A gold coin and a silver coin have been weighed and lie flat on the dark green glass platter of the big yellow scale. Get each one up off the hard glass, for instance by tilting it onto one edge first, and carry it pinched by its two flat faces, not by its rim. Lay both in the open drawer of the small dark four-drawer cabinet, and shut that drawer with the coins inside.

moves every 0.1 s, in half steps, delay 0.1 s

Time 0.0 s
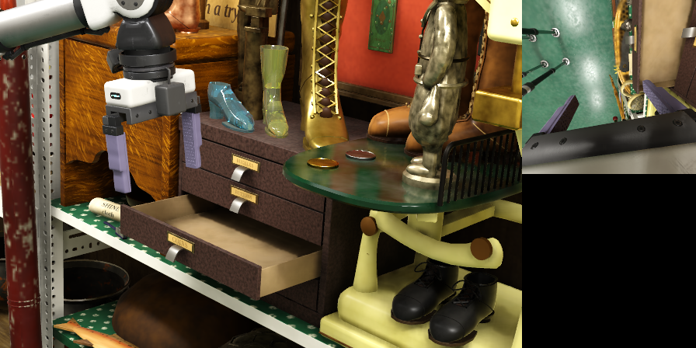C516 R472581516512599501566492575110e383555533

hold
R502498498500504496500
R508494497499508492494
R512492495499514486500
R519490494500518482495
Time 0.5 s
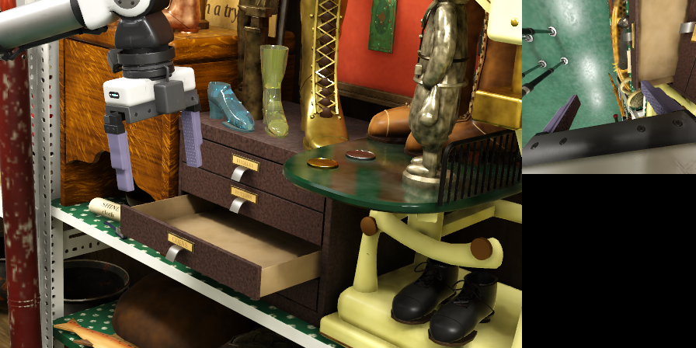C516 R473579515517598500569488571104e382557534

R521488492500522478500
R523486490500524476495
R525484488502526474500
R525482488504528476495
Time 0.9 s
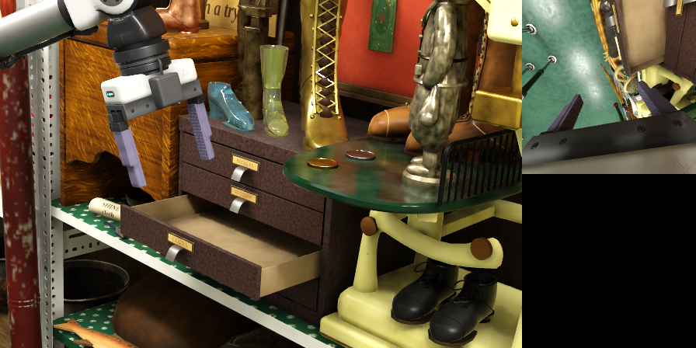C516 R478577513534594496577475559094e382564537

R525482490506528476500
R525482488506528476494
R525482488508526479500
R525480488510528479495
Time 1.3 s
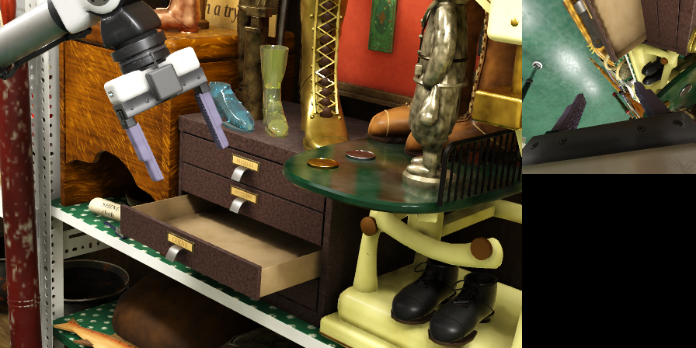C516 R483573511547588492582460541083e384570539

R527480488512528481500
R527480488514528481493
R527478488516528483500
R525480486517528485494
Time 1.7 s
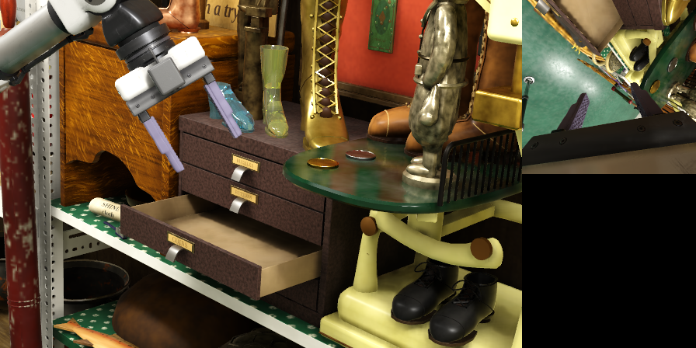C516 R489568508557581490582445519071e388573541

R529480487517528487500
R533480487519530490500
R548486484519526494500
R564492484514520495500
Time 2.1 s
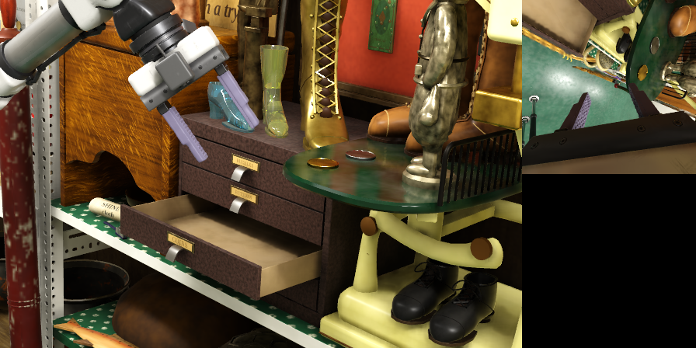C516 R496564505561579488579439494065e396573541

R566498486510514497500
R555502491506508497500
R535502493
hold
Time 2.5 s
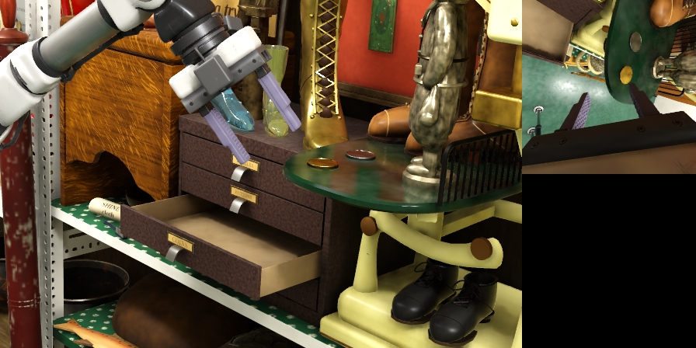C516 R508564503561578488577438486065e405571541

R504500498502500500500
hold
R500500500500500500500
R508508501
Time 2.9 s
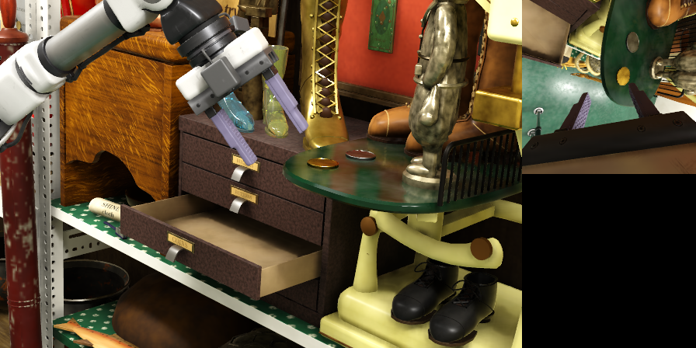C516 R508564503561578488577438485065e406570540

R522520502
R532528501
R536530501
R530528499
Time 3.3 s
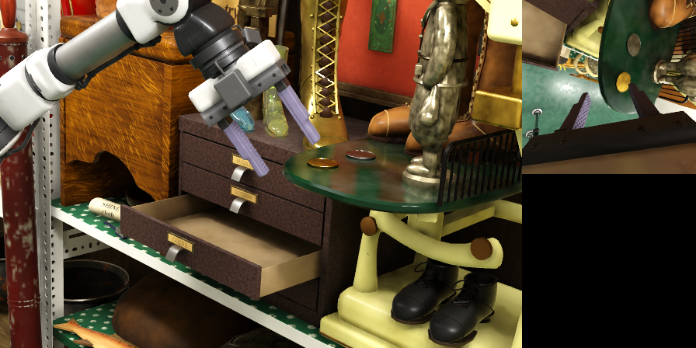C516 R514569503561578488577438485065e409572541

R518526500
R508522499
R502514500
R494508501
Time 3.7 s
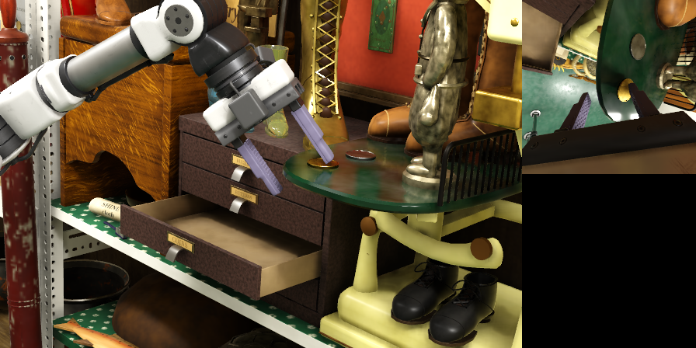C516 R517574502561578488577438485065e410574541

R482508502500500500497
R471506505500500502500
R465506509
R465506507
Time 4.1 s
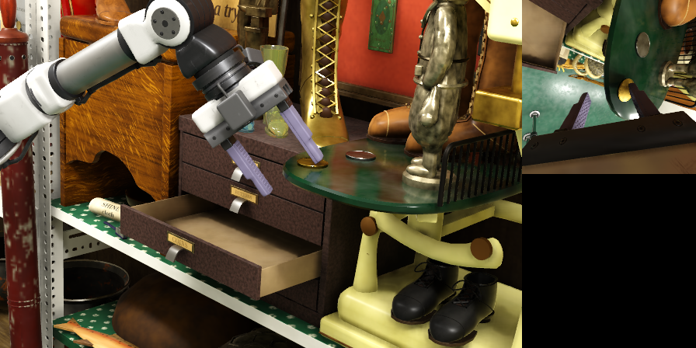C516 R512574503562577488576437485063e406576542

R467508505500500504478
R478500504
R490496503502500504476
R510494499
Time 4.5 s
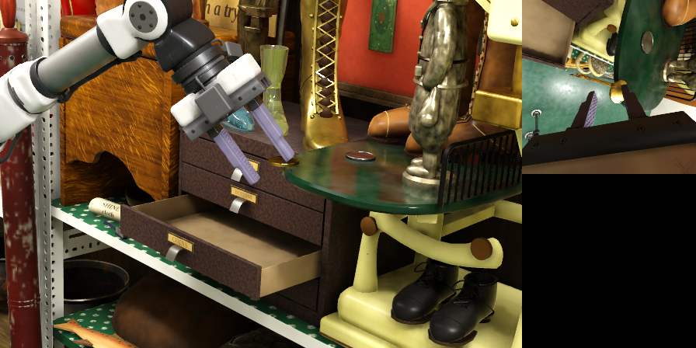C516 R507572504562577488576436486027e402576542

R531492495
R533494493500502504474
R520500496
hold
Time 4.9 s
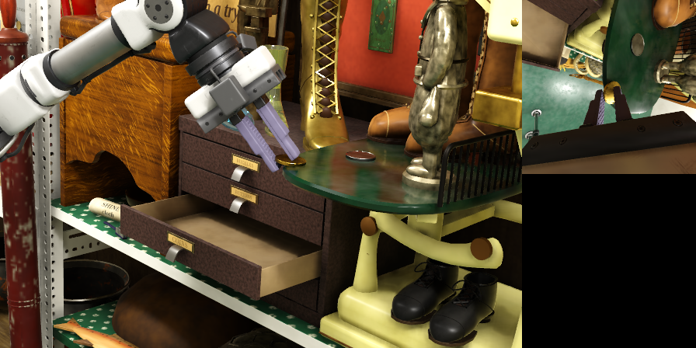C516 R511568503563577487576436485010e407573541

hold
hold
R502514502
R502506502
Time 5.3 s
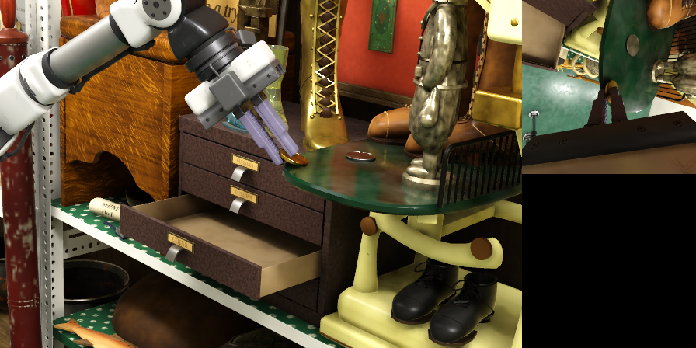C516 R511568503564576487575435485008e407573541

R502496502
R500488502
R496482502
R494478501
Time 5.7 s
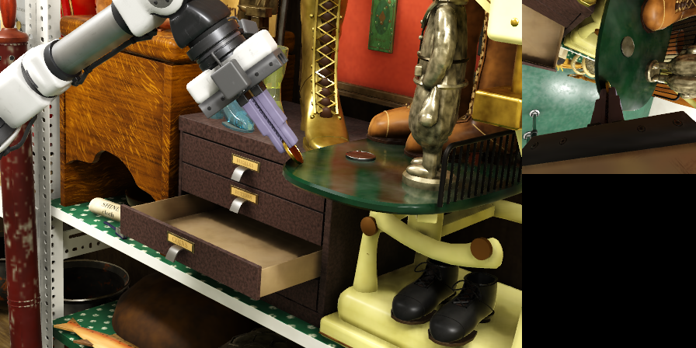C516 R511564503562578487576437485002e408570540

R494476499
hold
R498496500
hold
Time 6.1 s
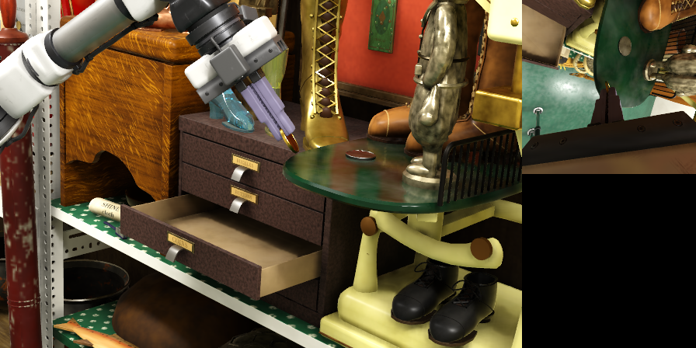C516 R511561503561579488577438485002e408568539

hold
R490500519500502498500
R481502538500506498500
R471508560500510500500
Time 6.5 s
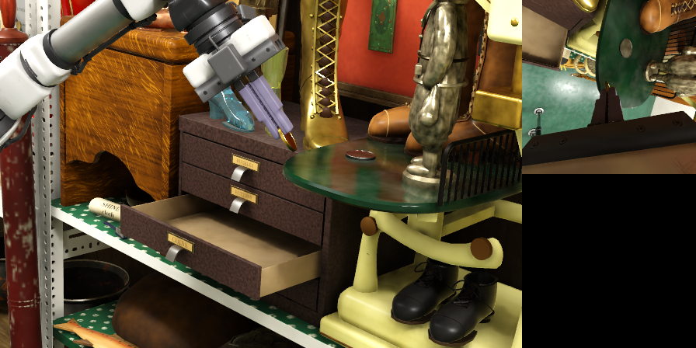C516 R509561507561578487576437483002e406570540

R468516569500514500500
R478540568500516500500
R492566564500516502500
R507586555500514502500
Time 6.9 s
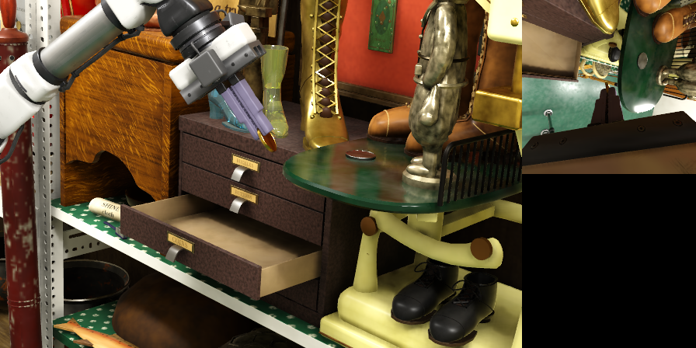C516 R504569521559578480574438475002e401581543

R514592545502514502500
R515596539502514502500
R515596537502512504500
R511600529502508502500
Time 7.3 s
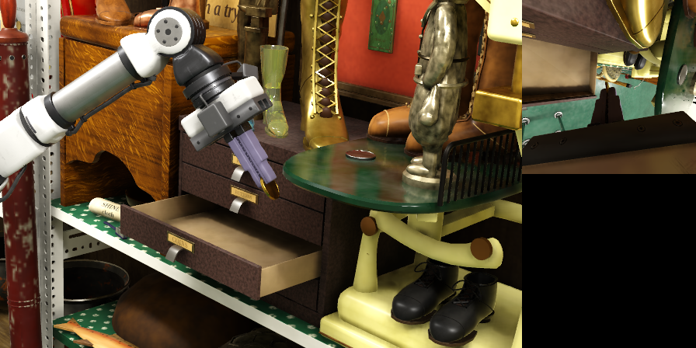C516 R507589530555579475572439467002e401594545

R507600517502506502500
R501590508
R500576504
R500560500
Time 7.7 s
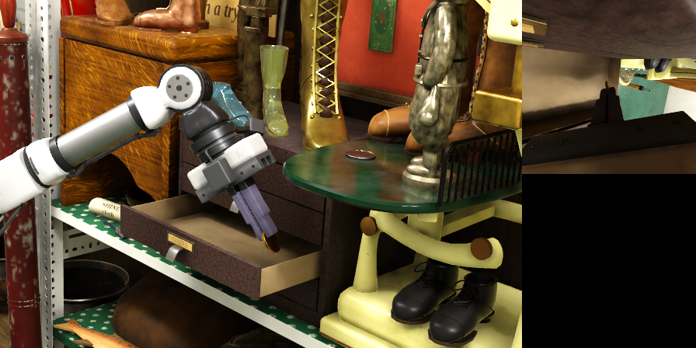C516 R508608532554580474572440465002e399606544

R500544500
R500526500
R500514500500500500514
hold
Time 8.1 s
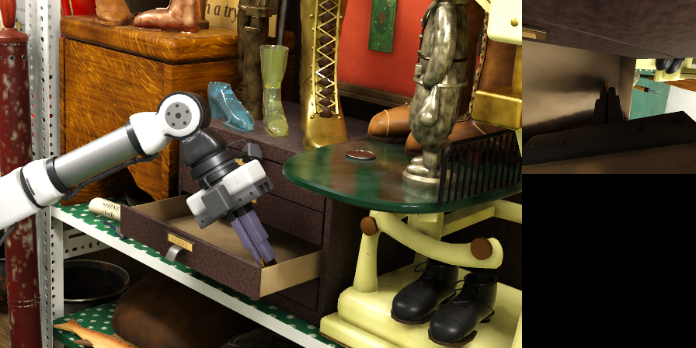C516 R508614532555580474571439465002e397610544

hold
hold
R502506500
hold
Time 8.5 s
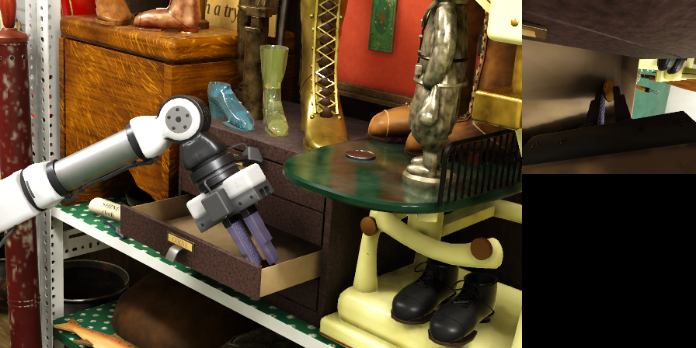C516 R508615532554580474572440465016e397610543

R498498502
R491498505
R483498507
R477496508
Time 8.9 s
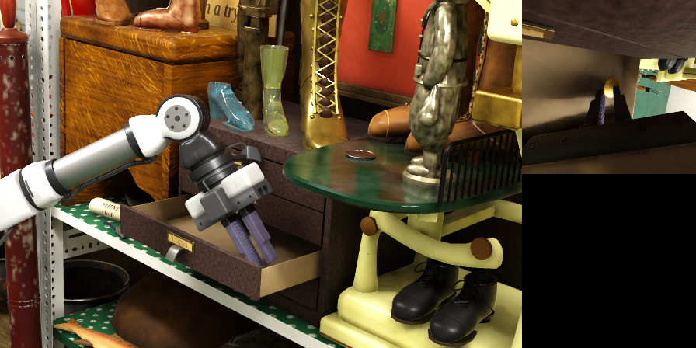C516 R507615533554580474572440465016e396610543

R477494510
R485494507
hold
hold
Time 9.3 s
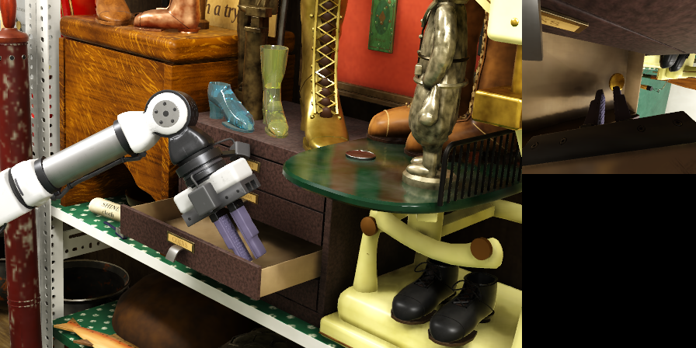C516 R504614534554580474572440465016e393610543

hold
hold
R500478500500500500503
R500454500500500500511
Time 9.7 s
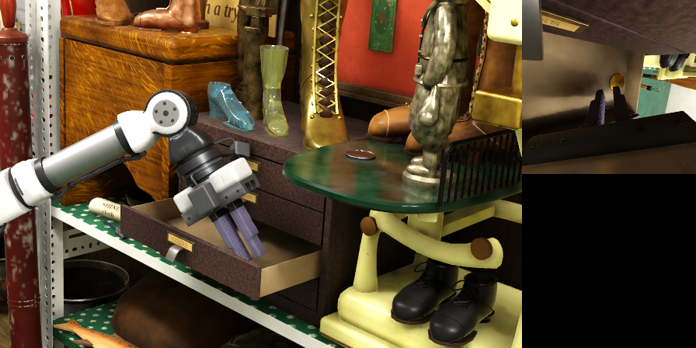C516 R504612534554580474572440465016e393609543

R500430498
R501414494500500500522
R501402488498500498500
R502396482498498498524
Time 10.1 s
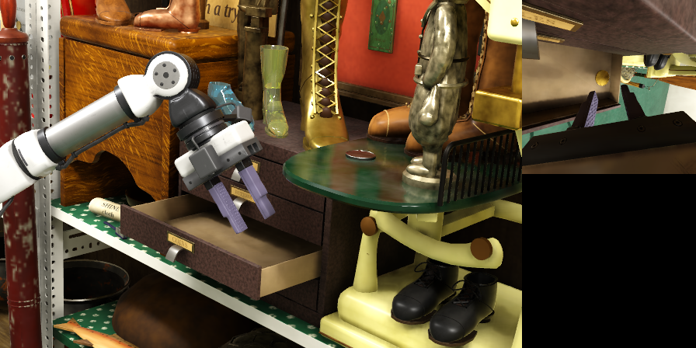C516 R503595533554580474572440465044e397598545

R500394478498498498500
R504396474500498498521
R521406470
R539422463498500498500
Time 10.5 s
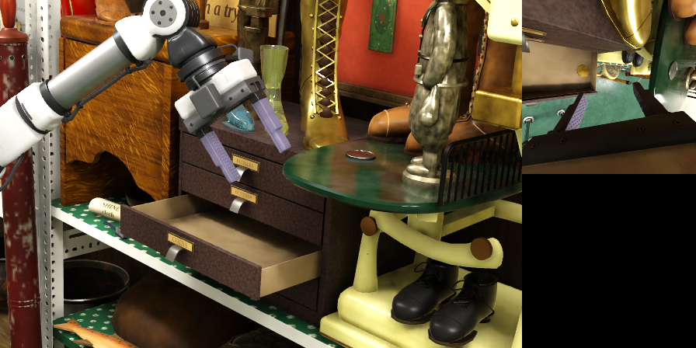C516 R505574528555579474572439467079e403584544

R558456463498500498500
R567486466
R561502471
R546504480
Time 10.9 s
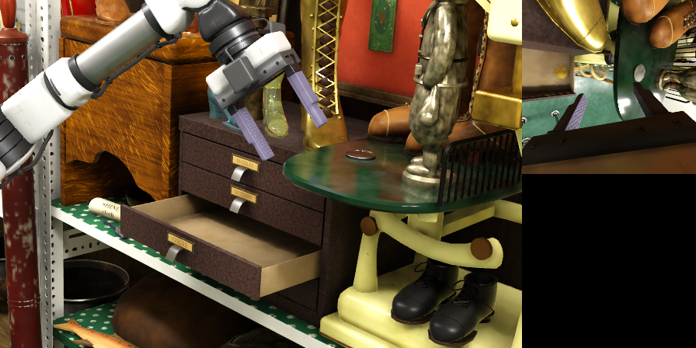C516 R517569521556579473571438467079e414577541

R525502490500498498500
hold
hold
R500500500
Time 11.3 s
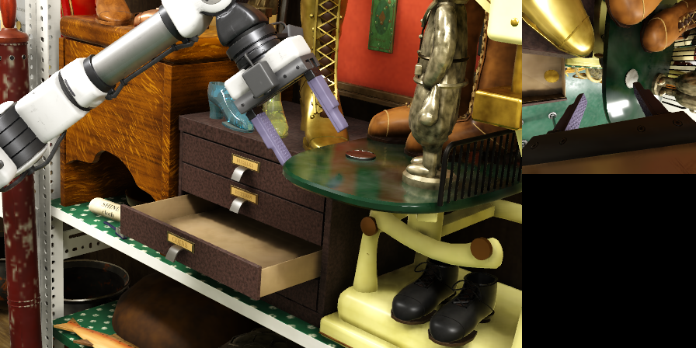C516 R521569520556578474571438467079e416577541

R504502498
R525514488
R546526480
R542530484
R521526492
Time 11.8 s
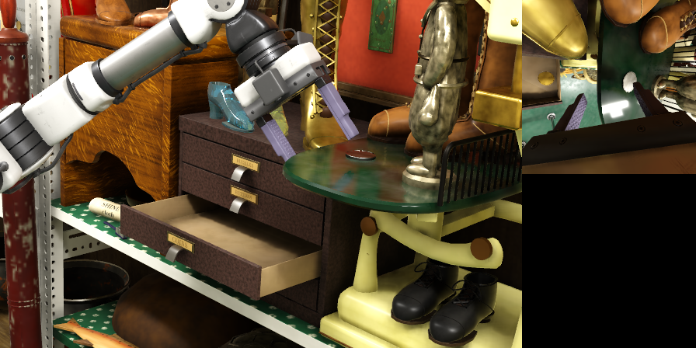C516 R527572517556578474571438467079e421578540

R504518498
R498512500
R489508507500504500500
R479506512500506502500
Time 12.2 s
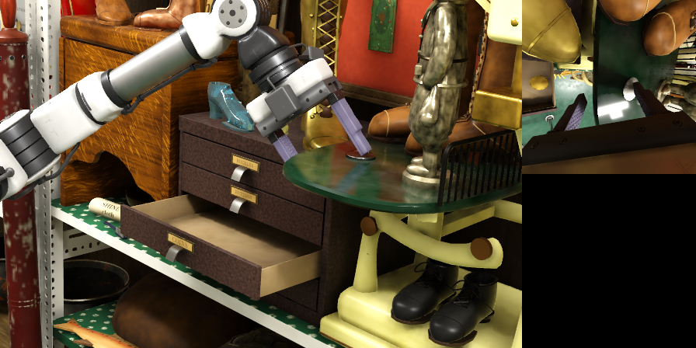C516 R528575516557578474571437467080e420580541

R470506519500510502500
R466506521502512502500
R462506521502512502500
R462506521502510502500
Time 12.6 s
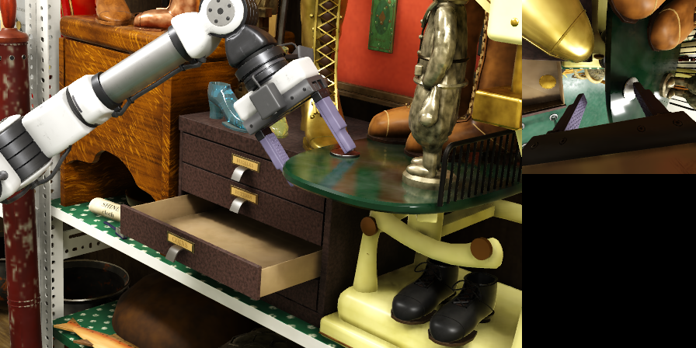C516 R522575520555578470568437462080e416583542

R466506519500510502500
R474504516500508504478
R485494509502506504500
R498484502502502502460
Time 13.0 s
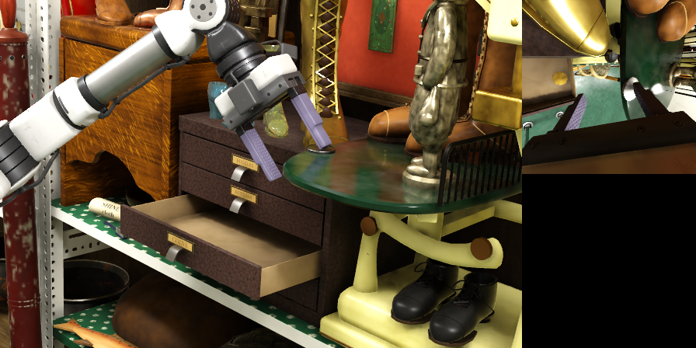C516 R516575523553578466566437458080e413584543

R519476488500500502460
R534476475500500500460
R528486480500500500460
R511496493500500500474
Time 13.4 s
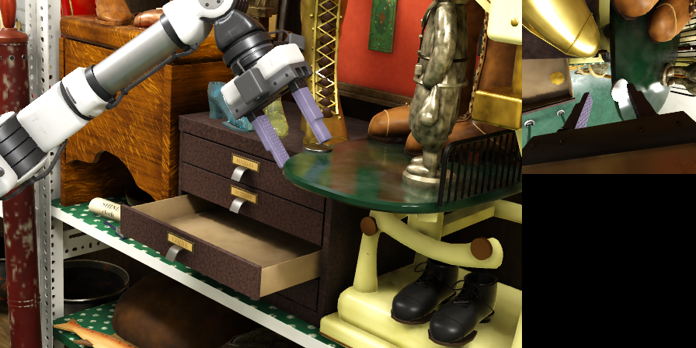C516 R520571520552578466566438458045e418579541

hold
R500500500500500500461
hold
hold
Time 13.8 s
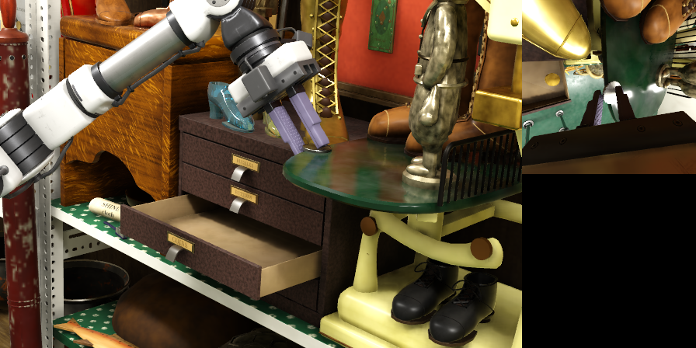C516 R521569520553578466565437458014e418579541

hold
hold
R502512504503500506500
R502502502
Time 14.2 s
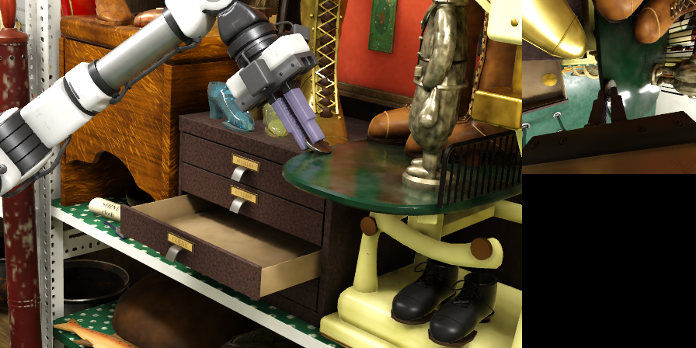C516 R520568519555576465564435459008e418579541

R502492504
R502488504
R500482504
R496474504
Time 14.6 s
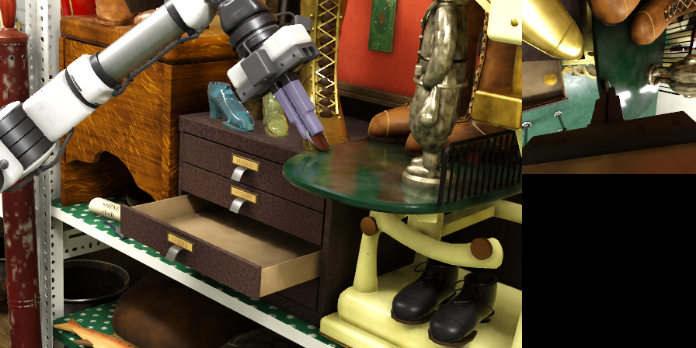C516 R521565520553578466565437458002e420575540

R492476501
hold
hold
hold
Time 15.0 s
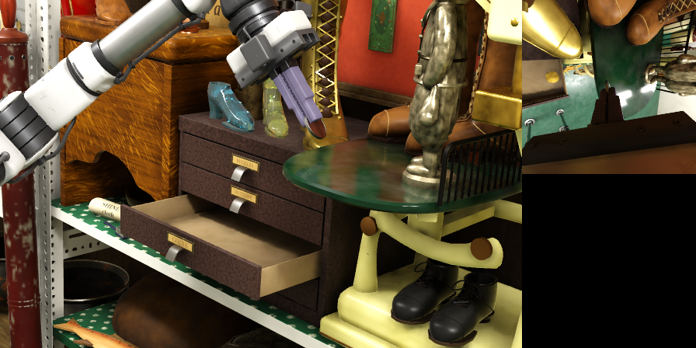C516 R520561520552578466566438458002e420573539

R500500500
R491502509500498500500
R476504524500496500500
R458516538498492500500
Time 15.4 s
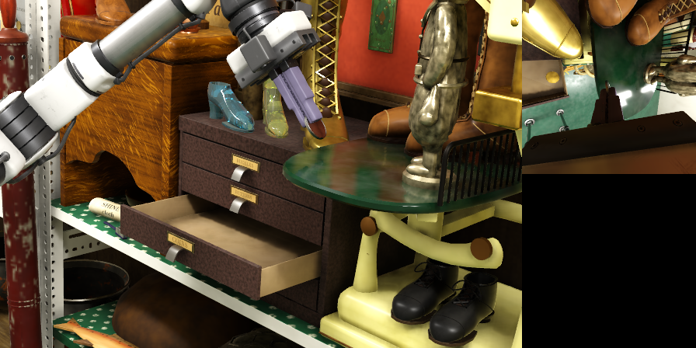C516 R519562522552579467566438458002e418574540

R450538548498490500500
R451564550500488500500
R458586546502488502500
R462598543502488504500
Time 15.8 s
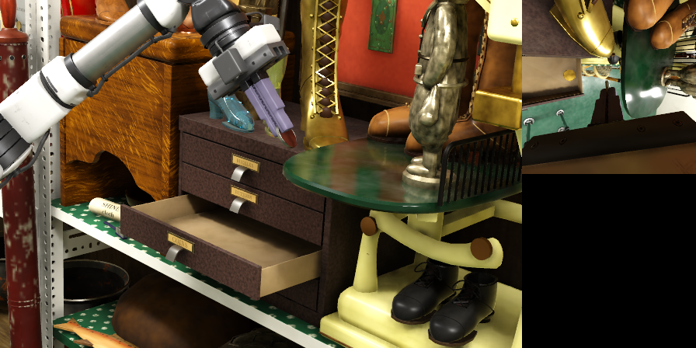C516 R509571531555578471569437464002e405584543

R464602541502490504500
R469604535502492504500
R478608526502494502500
R486604517500496502500
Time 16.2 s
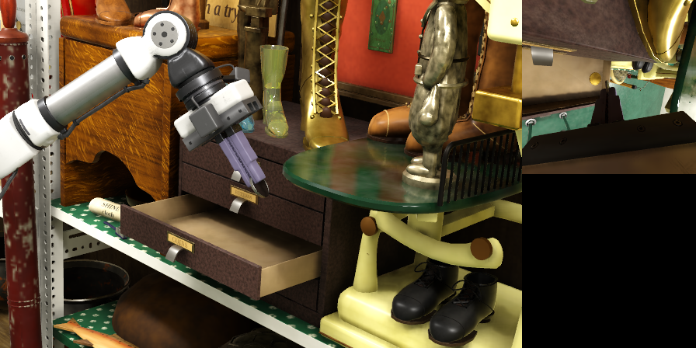C516 R502593539555580476573440468002e394598544

R493594507e478566494
R498578502e487558493
R500560500
R500538502
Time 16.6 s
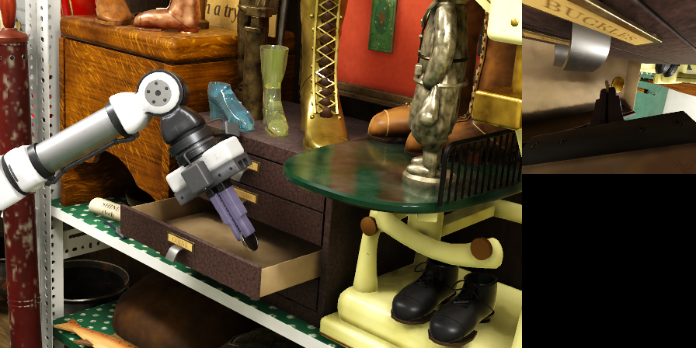C516 R501611540555580476574440469002e391610543

R500520500
R500510500500498500514
hold
hold
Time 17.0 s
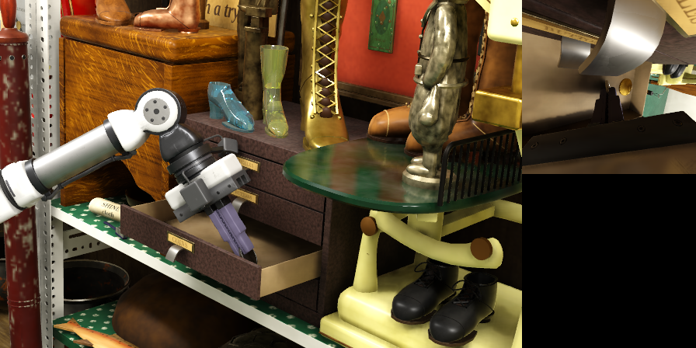C516 R501614540557579477573439469002e390612543

hold
hold
hold
R494498501
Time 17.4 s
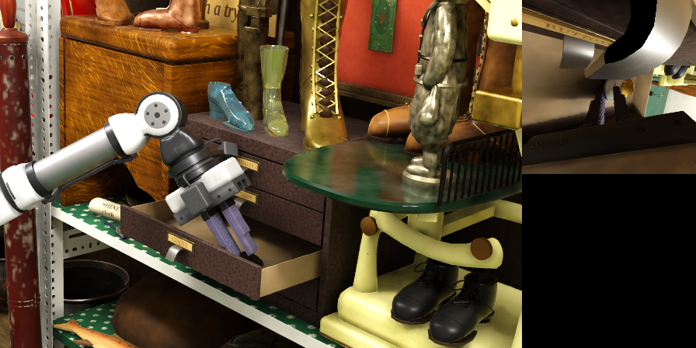C516 R501616540556580476574440470016e390612543

R487498507
R481498510
R477494510
R479494508
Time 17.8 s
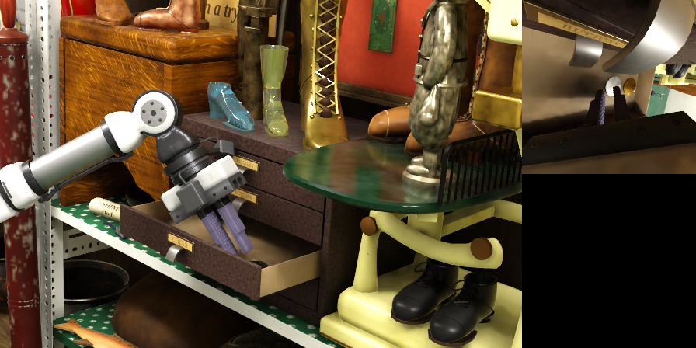C516 R498615542555580476574440469016e388612542

R490496505
hold
hold
hold
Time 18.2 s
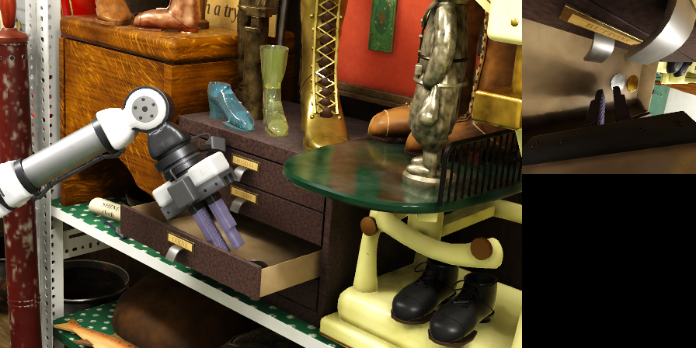C516 R496614542556580477574440470016e386612542

hold
R498480498
R497458494500500500496
R491436487
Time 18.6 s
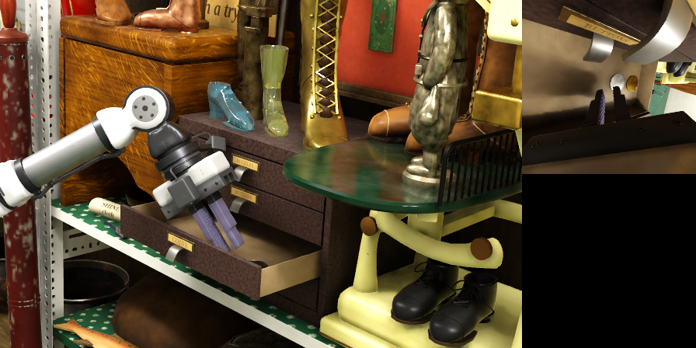C516 R496612542556580477574440469016e387610543

R488432481500494500492
R484448458500484498500
R479474438500472498495
R476494428500466498500
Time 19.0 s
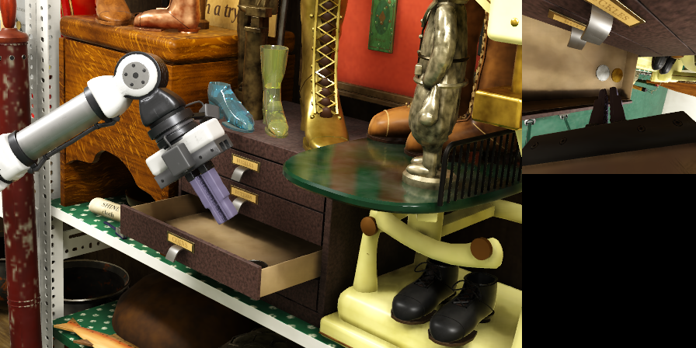C516 R493600536558579481576439475000e383603543

R474506431498466498500
R475530446498466498500
R475552464498466498500
R482560480500470498500
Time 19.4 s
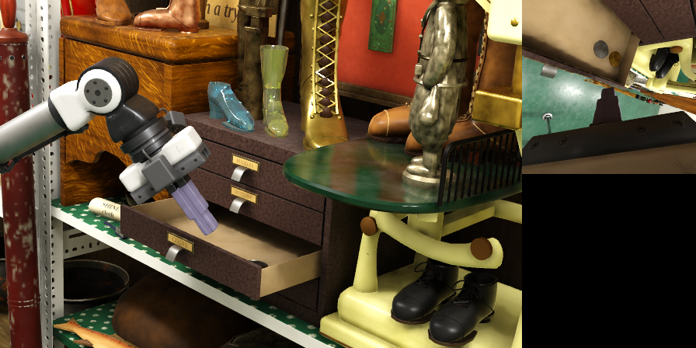C516 R487603523562578497578438495000e374604541

R493556493500474498500
R507542507500480498500
R518526518500484498500
R526512524500490496500
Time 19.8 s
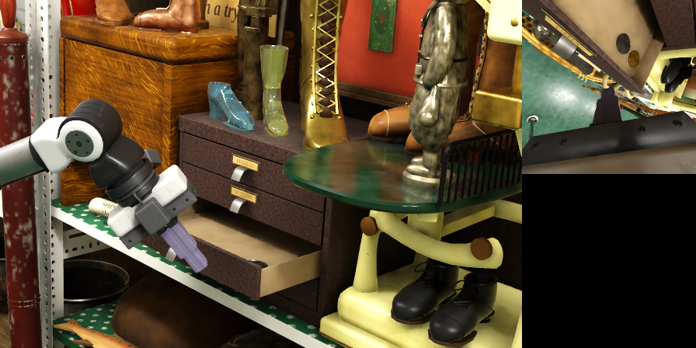C516 R487613522563577508576436509000e372608540

R530504529500492496500
R537500535500492496500e525506508
R544500544503492494500e529506509
R552500551503490492500e536504507
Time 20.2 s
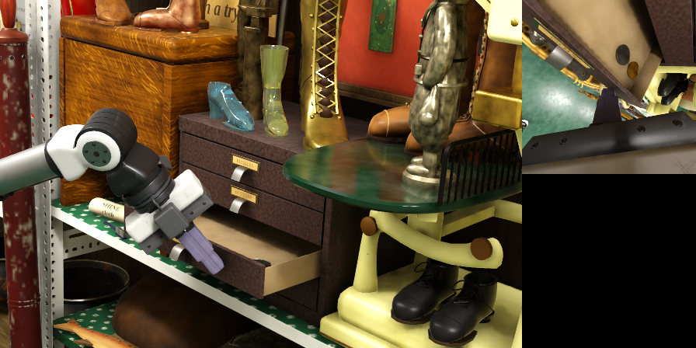C516 R494614528565575512574434514000e377609541

R555498555503488492500
R555498555503488492500
R553498555503490492500
R550498551503490492500
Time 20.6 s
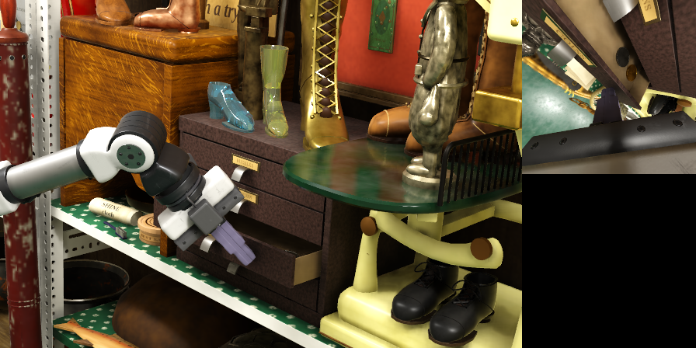C516 R505614538567572517570431518000e385609542

R544498546503490492500
R533496537503492494500
R524496528502494496500
R514496519
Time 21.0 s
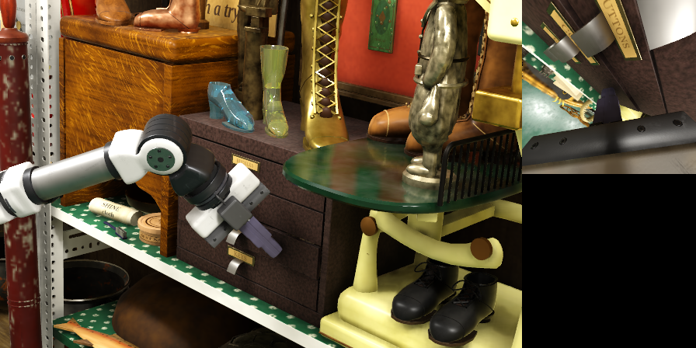C516 R513615546569570521566428521000e390608543

hold
hold
hold
R494500499502500498510
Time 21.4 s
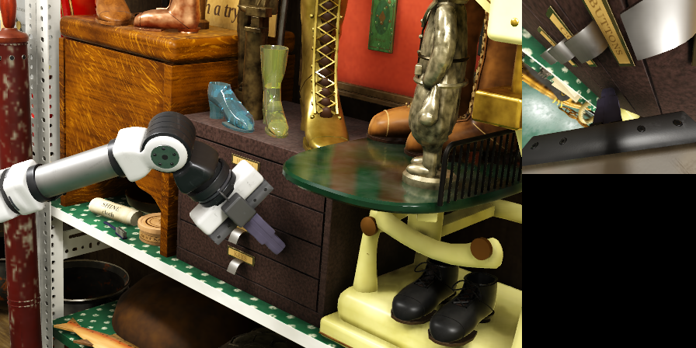C516 R513614546569569522566428522000e390608543

R477494484502500498531
R455482468500500500500
R437466458500502504540e458490496
R433458462499506508540e460482496
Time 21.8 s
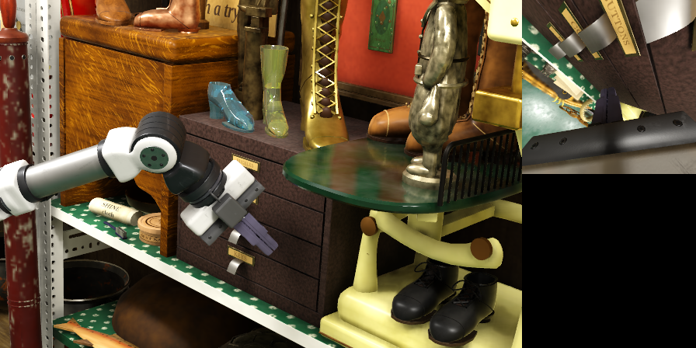C516 R506611542569569522566428522015e384607543

R436460470497506510540
R448464477497506510540
R461470483497504508529
R479484490
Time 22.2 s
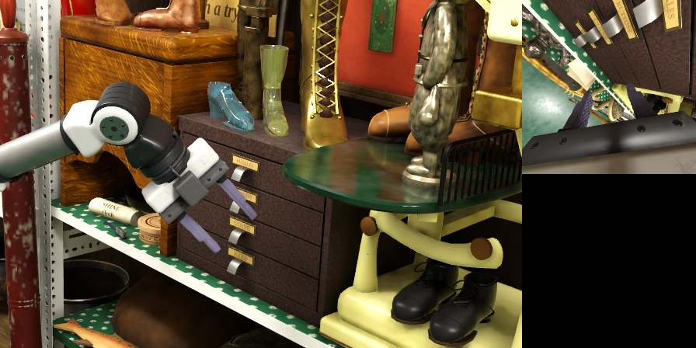C516 R494603536565573518571432520072e378602542

R492496497498502502500
hold
hold
hold
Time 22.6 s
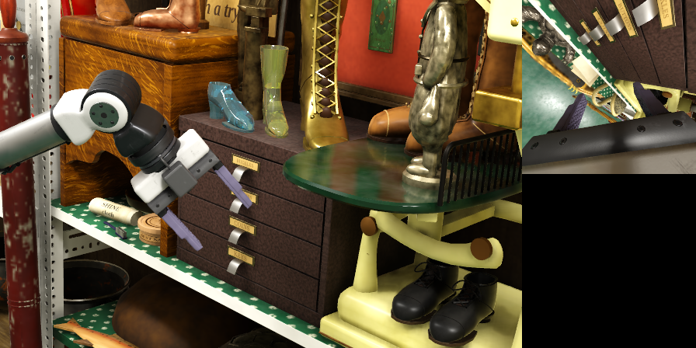C516 R492602535565574517572433520080e377601542

hold
hold
hold
hold
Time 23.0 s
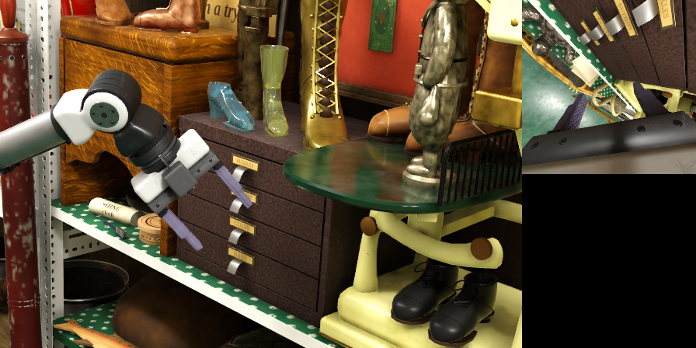C516 R492602535565574517572433520080e377601542

hold
hold
hold
hold
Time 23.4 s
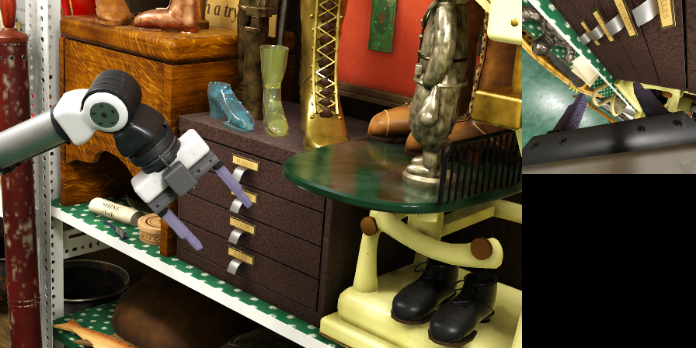C516 R492602535565574517572433520080e377601542

done
